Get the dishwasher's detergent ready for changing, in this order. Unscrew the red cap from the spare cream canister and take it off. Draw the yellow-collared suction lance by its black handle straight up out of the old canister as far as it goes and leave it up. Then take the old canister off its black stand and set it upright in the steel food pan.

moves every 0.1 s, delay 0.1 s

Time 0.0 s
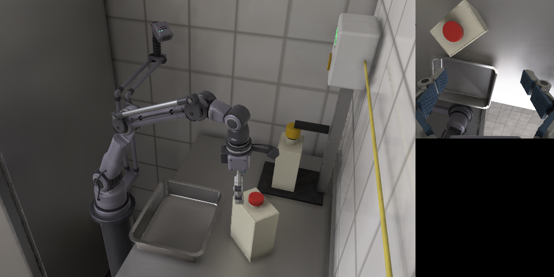C535 R525678442512599508487510401106

hold
R501501501500499500500
R503501503500498500494
R505503507499496501500
R508505512498494502495
R512508516497491503500
R514511519497489503493
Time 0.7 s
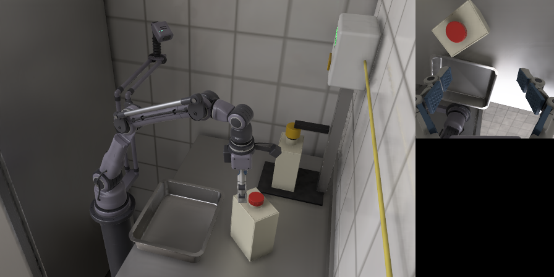C535 R528680445510599507492508401095

R516515521497488503500
R516520522497488503495
R517524522497488503500
R516526521497488503500
R513522517498490503500
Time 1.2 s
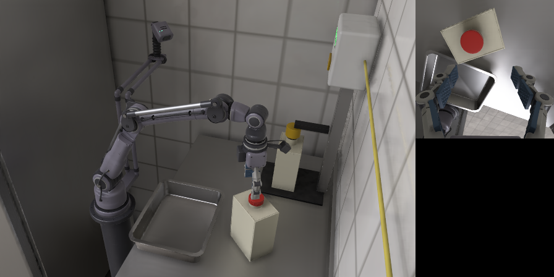C535 R536689456503600503514502401082

R509516511498493502500
R505509506499496501500
R501503502500499500497
R500500500
hold
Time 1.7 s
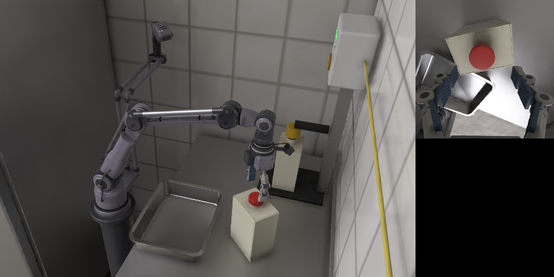C535 R540696462500600500525500403082

hold
hold
R500501500
R501503501500499500494
R501506502
R501509503500499500491
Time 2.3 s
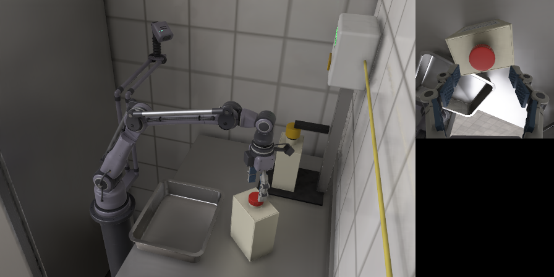C535 R540697462500600500525500403073

R502512503500499500500
R502514502500499500496
R501515502500499500500
R501514501
R501511501
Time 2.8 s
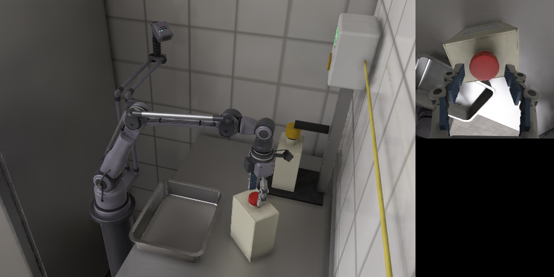C535 R541704463500600500527500404063

R500507500
hold
hold
R500500500500500500460
R500500500500500500460
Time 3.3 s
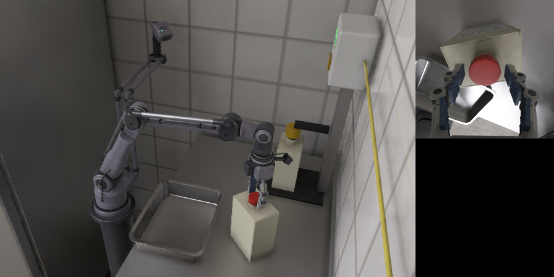C535 R541707463500600500527500404063

R500500500500500500460
R500500500500500500460
R500500500500500500490
R500500500500500500490
R500500500500500500490
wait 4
R500503500
R500506500500499500500
R500508500500492500500
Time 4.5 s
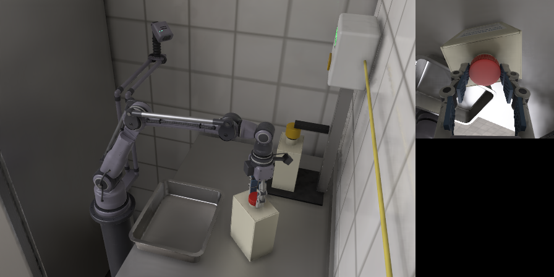C535 R541707463500600500527500404047

R500509500500484500500
R500510500500475500500
R501510500500470501500
R501509500500469501500
R501507500500470500500
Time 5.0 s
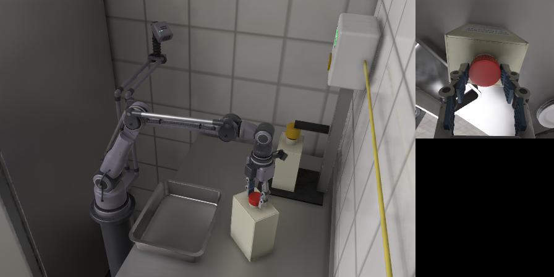C535 R541707463500600500558500419048

R500507500500474500500
R500507500501480500500
R500507500501488500500
hold
hold
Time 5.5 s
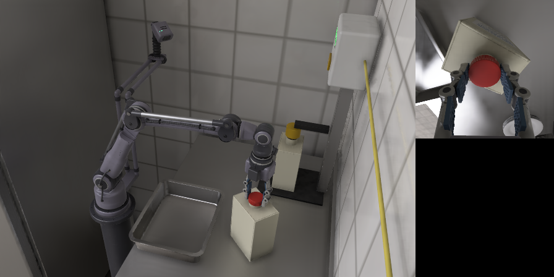C535 R541708463501600500582500443047

R500506501500488501500
R500505501500474501500
R500504501500459500500
R500503501500447501500
R500503501500442501500
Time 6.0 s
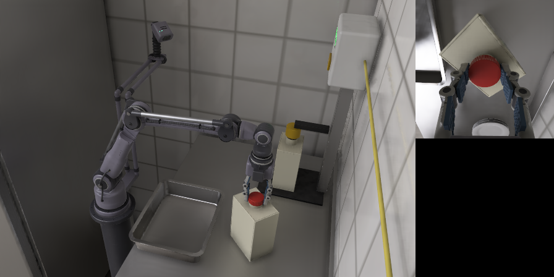C535 R541708463501600500599499484047

R500503501500441501500
R500503501500440501500
R500503501500440501500
R500503500500441501500
R500503500500441501500
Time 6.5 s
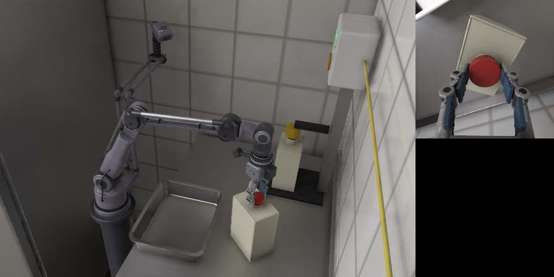C535 R541707463501600500560499580047

R500503500500440501500
R500503500500440501500
R499503500500441501500
R499503500500441501500
R499503500500440501500
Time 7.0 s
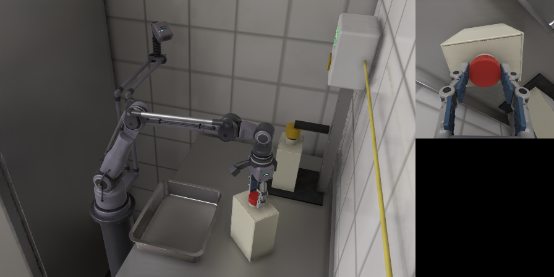C535 R541707463501600500458500591047

R500503500500440501500
R500503500500440501500
R500503499500441501500
R500502499500441501500
R500502499500440501500
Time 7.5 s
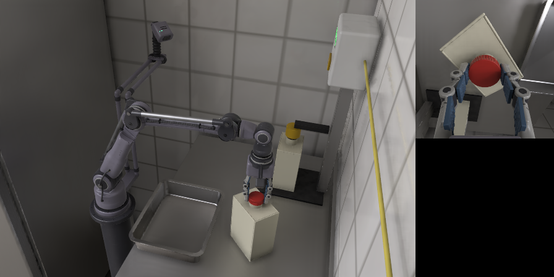C535 R541707464501600500400501505047

R500501499500440501500
R500500499500443501500
R500499499500453501500
R500499500499466501511
R500499500499481500500
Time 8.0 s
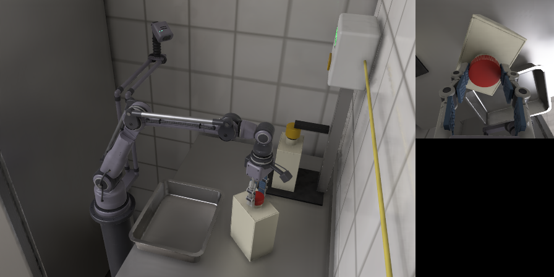C535 R541707464500600501439501421047

hold
hold
R500500500500502501500
R500500500500512500500
R500500500500525500500
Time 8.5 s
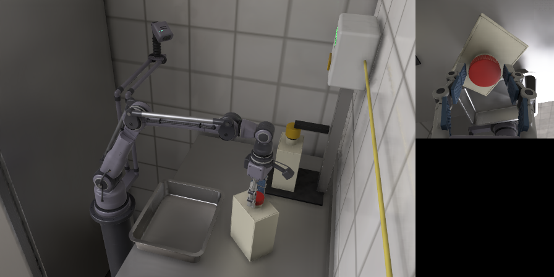C535 R541707463500600500446500416058

R500500500500540500500
R500500500500551500500
R500500500499557500500
R500500500499559500500
R501500500500558499500
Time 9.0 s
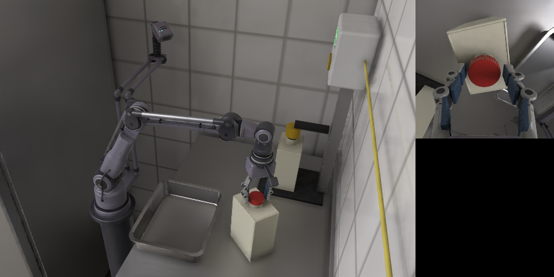C535 R541707464500600500401500486058

R501499500500558499500
R500499500499559500500
R500500500499558500500
R500500500500558500500
R500500500500558500500
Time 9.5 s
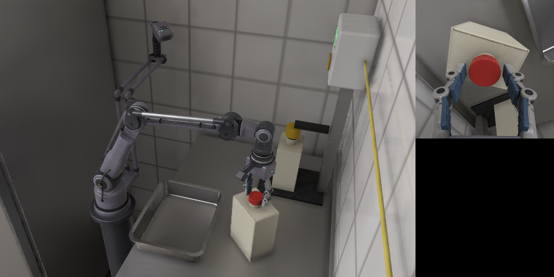C535 R541706463500600500440500580058

R500500500500558500500
R500500500499558500500
R500500500499559500500
R500499500500559499500
R500499500500558499500
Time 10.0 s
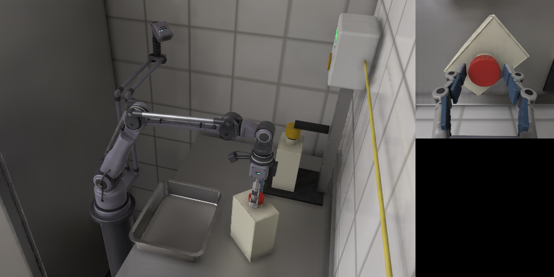C535 R541706464500600500543500590058

R500500500500558500500
R500500500500558500500
R500500500499558500500
R500500500499559500500
R500500500500557500500
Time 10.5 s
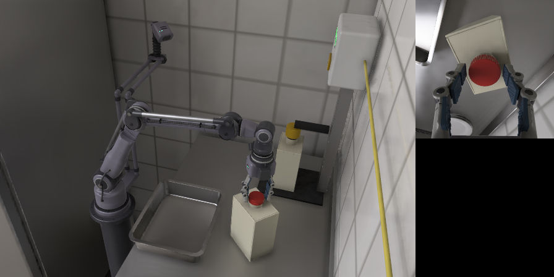C535 R541706464500600500600500505058

R500499500500546500500
R500499500500533500460
R500500500499518500460
R500500500500506500460
R500500500500500499460
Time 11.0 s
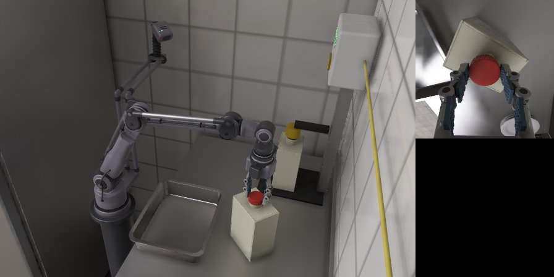C535 R541706463500600500583500445048

R500500500500498499490
R500500500500489500490
R500500500500478500490
R500500500500463500500
R500500500500452500500
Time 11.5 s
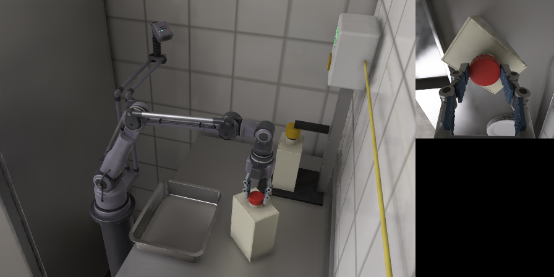C535 R541706463500600500594500465048

R500500500500447500500
R500500500500445501500
R500500500501445501500
R500500500501445501500
R500500500500445501500
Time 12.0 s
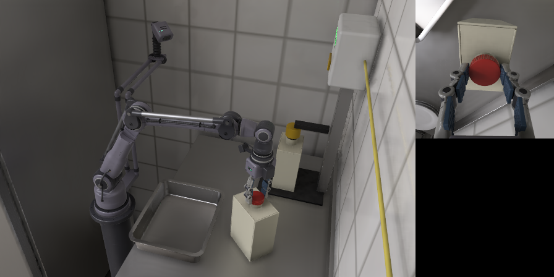C535 R541706463500600500580500559048

R500500500500445500500
R500500500500445500500
R500500500500445501500
R500500500500446501500
R500500500500445500500
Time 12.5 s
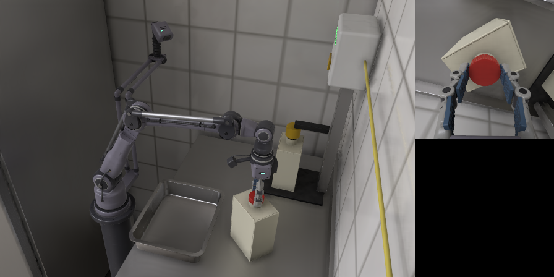C535 R541706463500600500492500600048

R500500500501445500500
R500500500501445501500
R500500500500445500500
R500500500501445501500
R500499500501446501500
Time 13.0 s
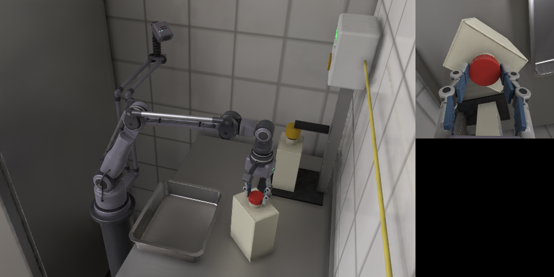C535 R541705463501600500411501546048

R500499500501445500500
R500499500501445501500
R500499500500446501500
R500499500500448501500
R500498500500452501500
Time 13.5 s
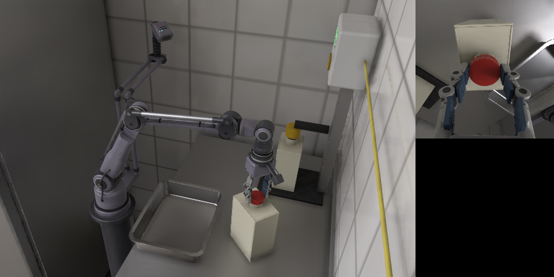C535 R541705463500600500414500449048

R500498500500463500500
R500498500500475500500
R500499500500488500500
R500500500500496500500
hold
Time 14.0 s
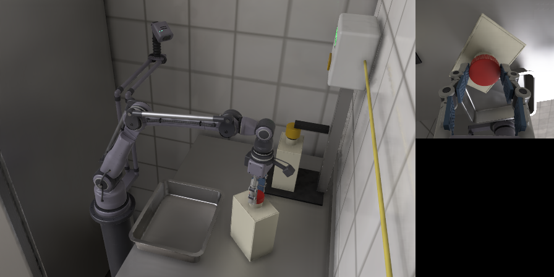C535 R541704463500600500448500414048

hold
R500496500
R501491501500501500500
R506488504501505499500
R514488509501510497500
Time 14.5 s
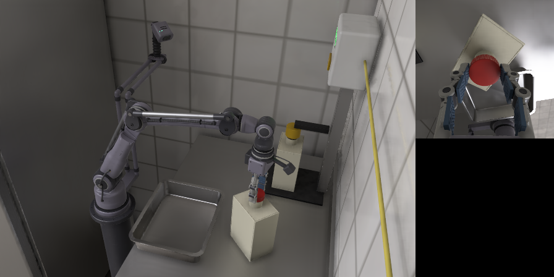C535 R541702464500600500447500415048

R526493518502519495500
R536499526502526493500
R542503529502530492500
R543504530503532492500
R541507529503532492500
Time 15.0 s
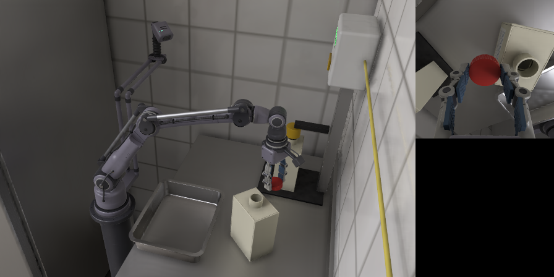C535 R558700476511599501417510445048

R538511526502530493500
R532519522502529496500
R525527517503527499500
R519537513503525501500
R513545509502524504500
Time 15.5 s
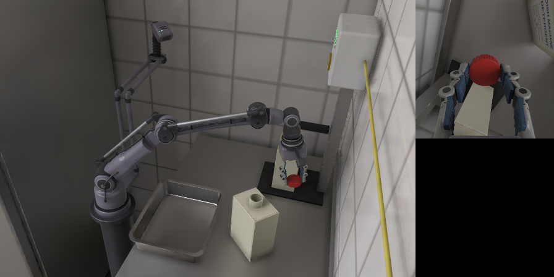C535 R576710488518598498402518495048

R509550507502523505500
R508552506503522506500
R507552505503521506500
R507551505503521507500
R506548505503519506500
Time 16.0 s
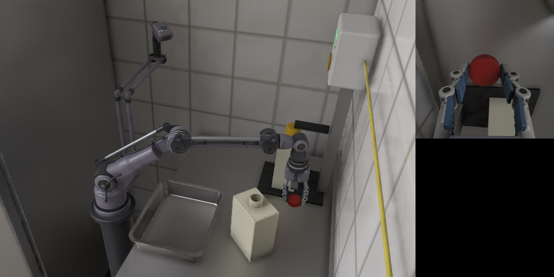C535 R580738491507600497407507536048

R505542504503516504500
R503532503501510503500
R502522501500505502500
R501514501
R500509500
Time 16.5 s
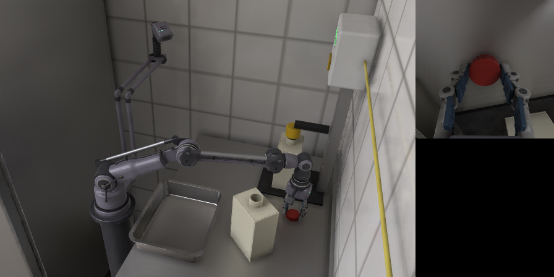C535 R582756493500600499416500555048

R500504500
hold
hold
R500501500
R500502500
R500500500
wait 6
R500500500500500500514
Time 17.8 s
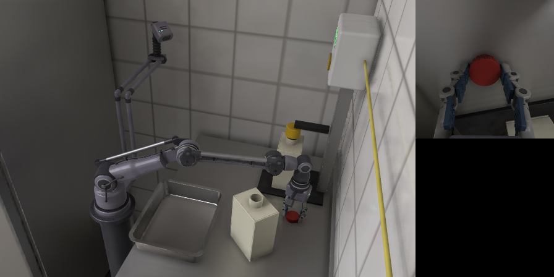C535 R582757493500600499416500555048

hold
hold
hold
R500499500
R500494500499499499500
R500486500498498499500
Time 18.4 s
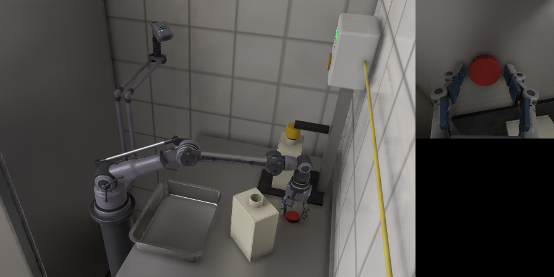C535 R582757493500600499416500555062

R500474500496495498500
R499464501493493497500
R497458506490489496500
R494455510487486494500
R491454516483482493500
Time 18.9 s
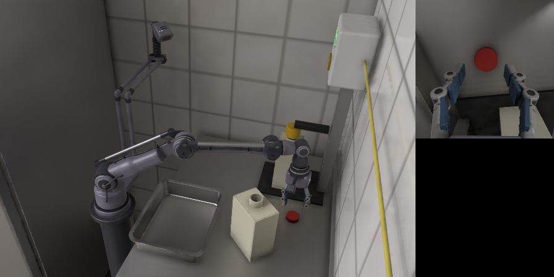C535 R582742494505599490411509545062

R488455521480479492500
R487454524478478492500
R486453525478477491500
R487453526478476491500
R487454526478477492500
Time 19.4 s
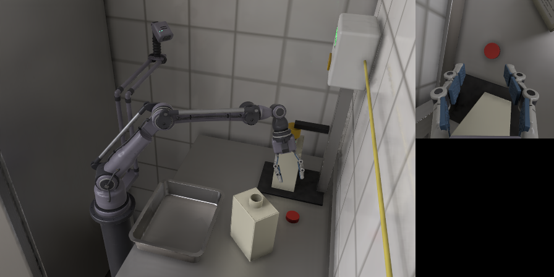C535 R576717505529588461405532500062

R487454526478477492500
R487454527478476491500
R490459530477476491500
R493466533476476491500
R498476537475476491500
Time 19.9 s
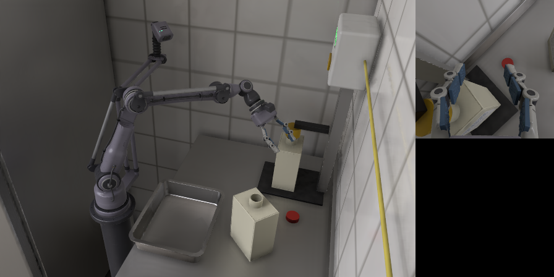C535 R569693520562561450423535446062

R502484542474475491500
R506492545474476491500
R507497543475478491500
R506499533481483493500
R504499522488489496500
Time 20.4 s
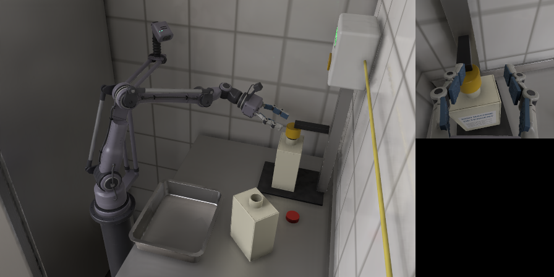C535 R570685542589526464460509409062

R503500511495494498500
hold
hold
hold
hold
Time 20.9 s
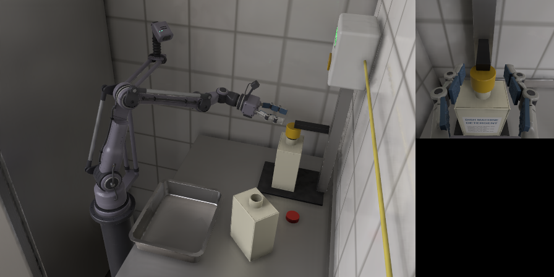C535 R571685548594519471471500404062

hold
R504501498500500501497
R510503497500500501493
R519507495501500502500
R526509494501500503496
R529509493501499503500
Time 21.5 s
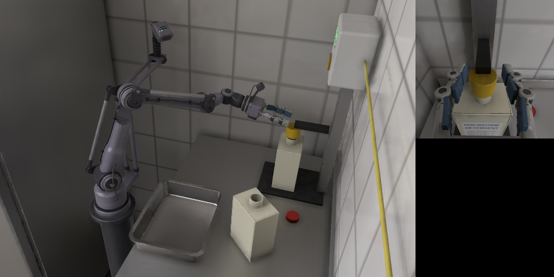C535 R577687547593521471471500404052

R528509493501499502497
R524508493
R519505495500500501500
R513503496
R508502498
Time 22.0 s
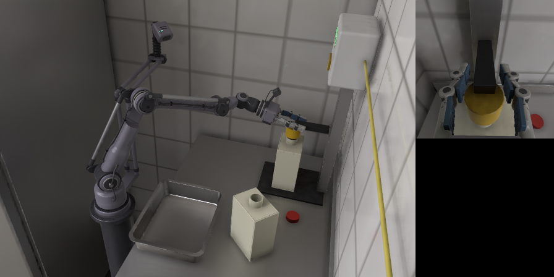C535 R590690543593524472471500404048

R503501499
hold
R500500500500500500460
R500500500500500500460
R500500500500500500460
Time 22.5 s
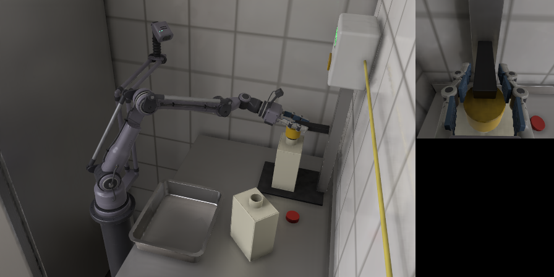C535 R591691543593524472471500404035

R500500500500500500470
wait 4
R500496500
R500489500
R500478500
R500469500
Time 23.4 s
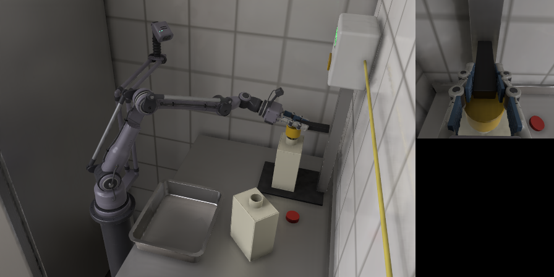C535 R591689543593525472471500404030

R500460500
R500455500
R499454500
R499453500
R499453500
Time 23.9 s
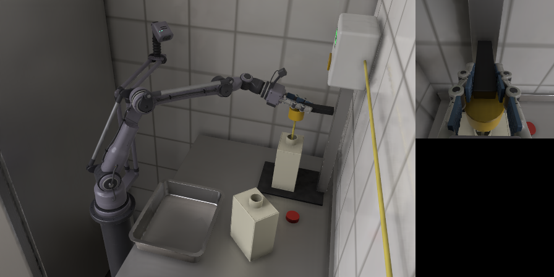C535 R591669543593525472471500404030

R499454500
R499458500
R499462499
R499471499
R499480499
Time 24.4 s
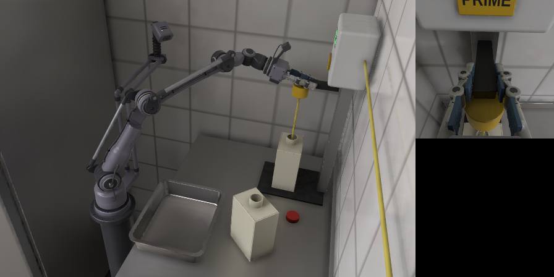C535 R591646543592526472471500404030

R499487499
R499492499
R499495499
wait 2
R499496500
R500499500499500498532
hold
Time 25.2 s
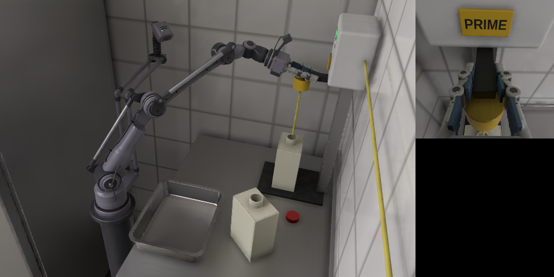C535 R591641543592526472471500404030

hold
hold
R500502500
hold
R499501500500500500503
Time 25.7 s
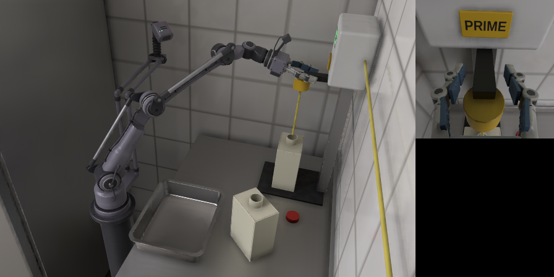C535 R591640543593524472471500404062

R495500502
R488500505500500500511
R476500508
R467501510500500500506
R466508511501500502500
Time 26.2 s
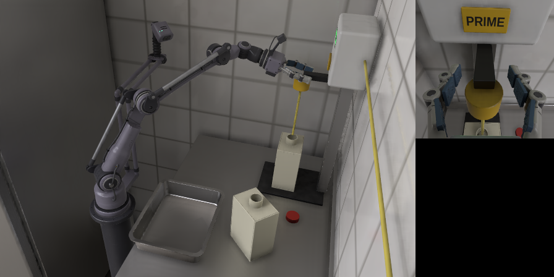C535 R585640544593524472471500404073

R471518509501500504500
R480530506501500505500
R487541504502500507500
R492548502503500509500
R494552502503500509500
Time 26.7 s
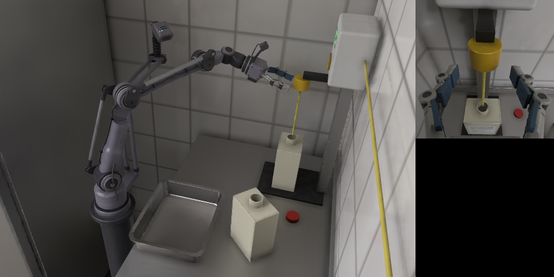C535 R572653549591531472471500404079

R496553502503500509500
R496553502503500509500
R496553501503500510500
R495552501503500510500
R495549501503500509500
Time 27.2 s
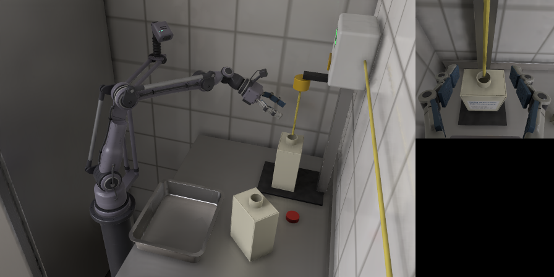C535 R569681549585546475471500404079

R496545501502500508500
R497534501502500506500
R498521501501500504500
R499510501
hold
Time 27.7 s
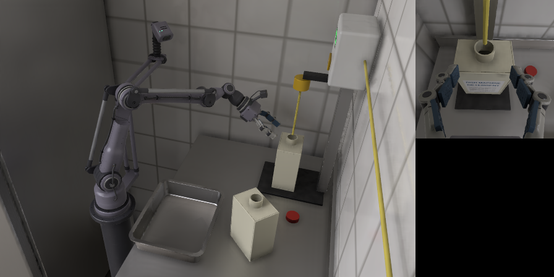C535 R567702550579556477472500404079

R500500500
hold
hold
R503500499
R506502498500500501491
R512504496
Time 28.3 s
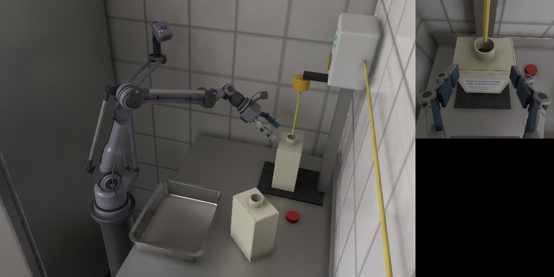C535 R567703550579557477472500404079

R517505495500500500485
R521505494
R521505494500500500496
R519505495
R517504495
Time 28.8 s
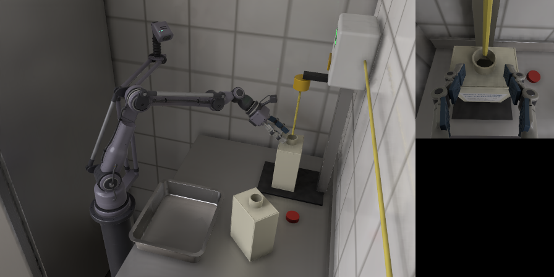C535 R576705547578557476472500404060

R513502496
R508501498
R503501499
hold
R500500500500500500460
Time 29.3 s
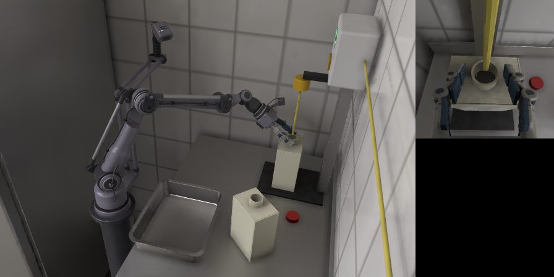C535 R582706546578558476471500404060

R500500500500500500460
R500500500500500500460
R500500500500500500460
R500500500500500500490
R500500500500500500490
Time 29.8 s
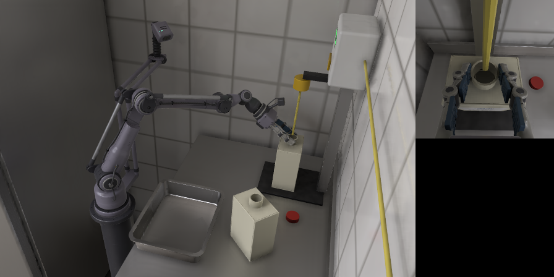C535 R582706546578558477472500404042

R500500500500500500490
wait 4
R500498500
R498496501
R492494502
R484493505
R477493507500500499500
R473493509
R470485509
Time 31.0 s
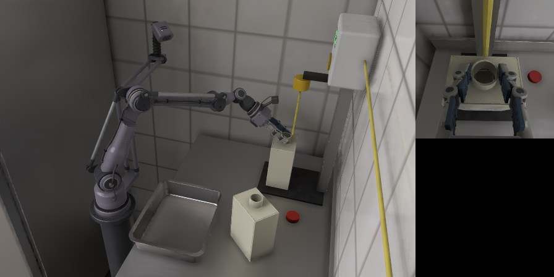C535 R575706548578558477471500404042

R470480508
R469479504500501499500
R468479498499502498500
R466479489499504499500
R464481480499506499500
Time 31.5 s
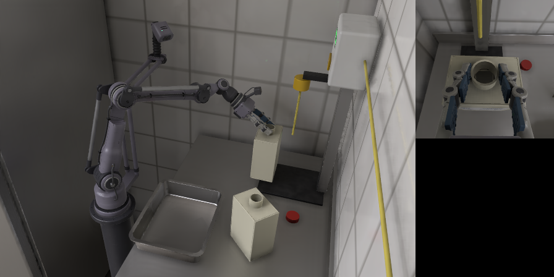C535 R559697549578558475469500405042

R462482472499508499500
R461483468499509499500
R461483467500509499500
R461483467500508499500
R460485466499509499500
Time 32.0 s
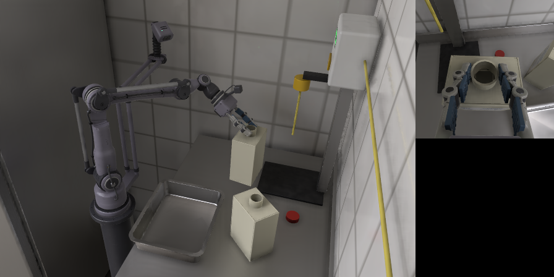C535 R538689534573558464456501410042

R460487466499509499500
R460490467499509499500
R459492466499509499500
R459494466499509499500
R459496466499509499500
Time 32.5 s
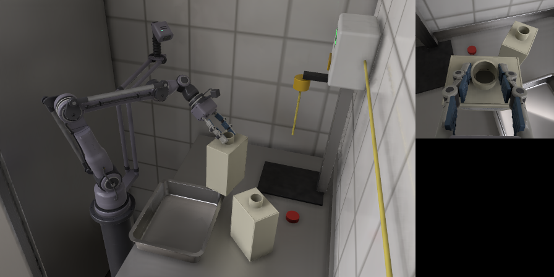C535 R517686515566558453442500419042

R460496466499510499500
R459496465499510499500
R459497466499509499500
R460498467499509499500
R463497469499508500500
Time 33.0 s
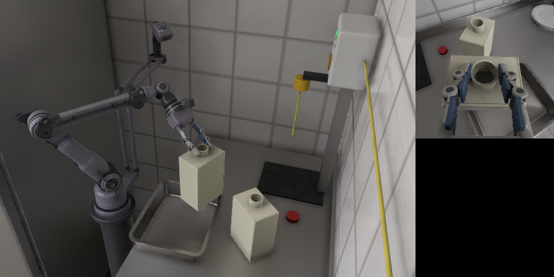C535 R495686497558558442429501429042

R466496472499508500500
R472496477499507499500
R478497482499505499500
R485496488499503499500
R491496494499502499500
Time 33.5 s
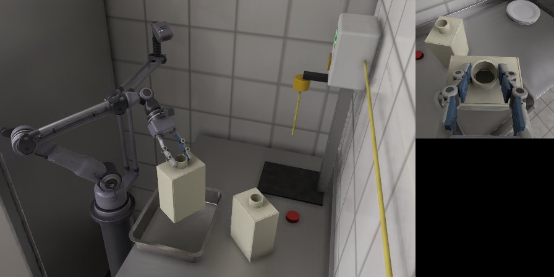C535 R479686483550558436421500438042

R496496498499501499500
R499496500
hold
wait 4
R500495500
hold
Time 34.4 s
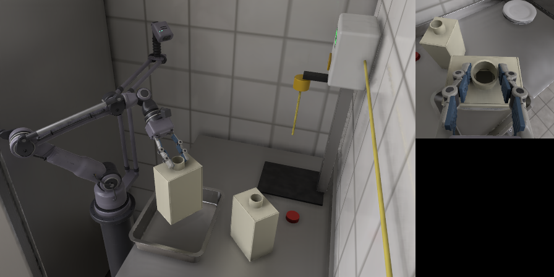C535 R478686482550558435420500439042

hold
hold
R500500500
R500506500
R499514501
R499522501
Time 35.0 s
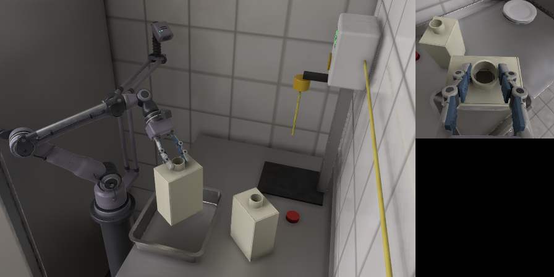C535 R478688482550558435420500439042

R500528501
R500530500
R499524501
R499517501
R500510501
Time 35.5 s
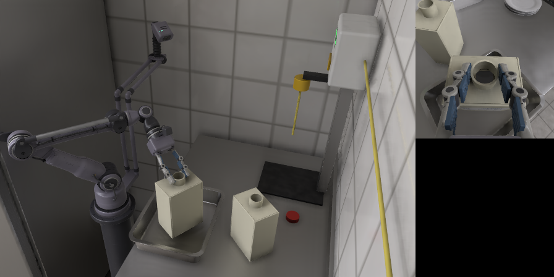C535 R478704482550557435420500439042

R500507501
R499503501
R499502501
hold
hold
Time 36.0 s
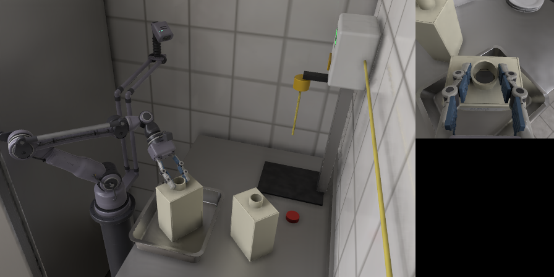C535 R479708482550557435421500439042

R499499500
R500501499500501500518
R500500499
hold
R500501501501500500500
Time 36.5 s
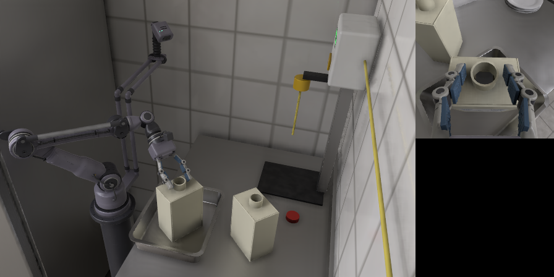C535 R479707482549557434420500440060

R500501501
R500498500
R499494500501500501506
R499487500503500502500
R499480500504500503508
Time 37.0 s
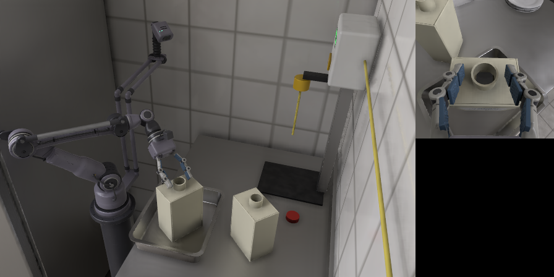C535 R479706482549559435420500440066

R499473500505500504500
R499469500505500504506
R499468500505500504500
R499471500505500504500
R499479500504500503500
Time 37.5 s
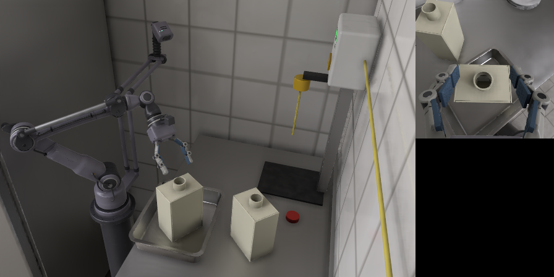C535 R478690482544568441420500440079

R500488500
R500495500501500501500
R500498500
hold
hold
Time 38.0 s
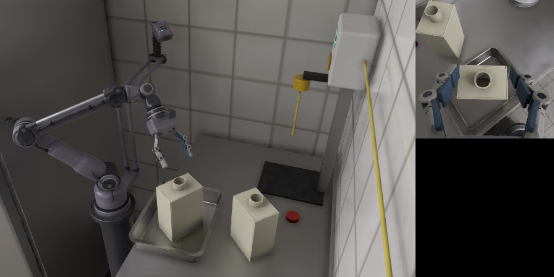C535 R478686482542571444420500440079

hold
hold
R500501500
hold
hold
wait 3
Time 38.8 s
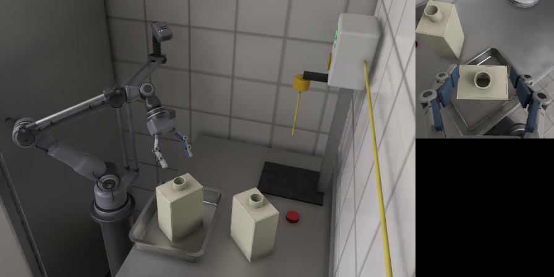C535 R478686482542571444420500440079

hold
hold
hold
hold
hold
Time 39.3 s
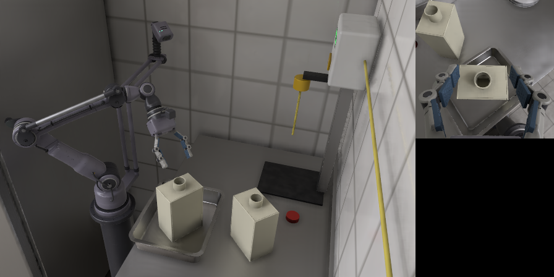C535 R478686482542571444420500440079

done
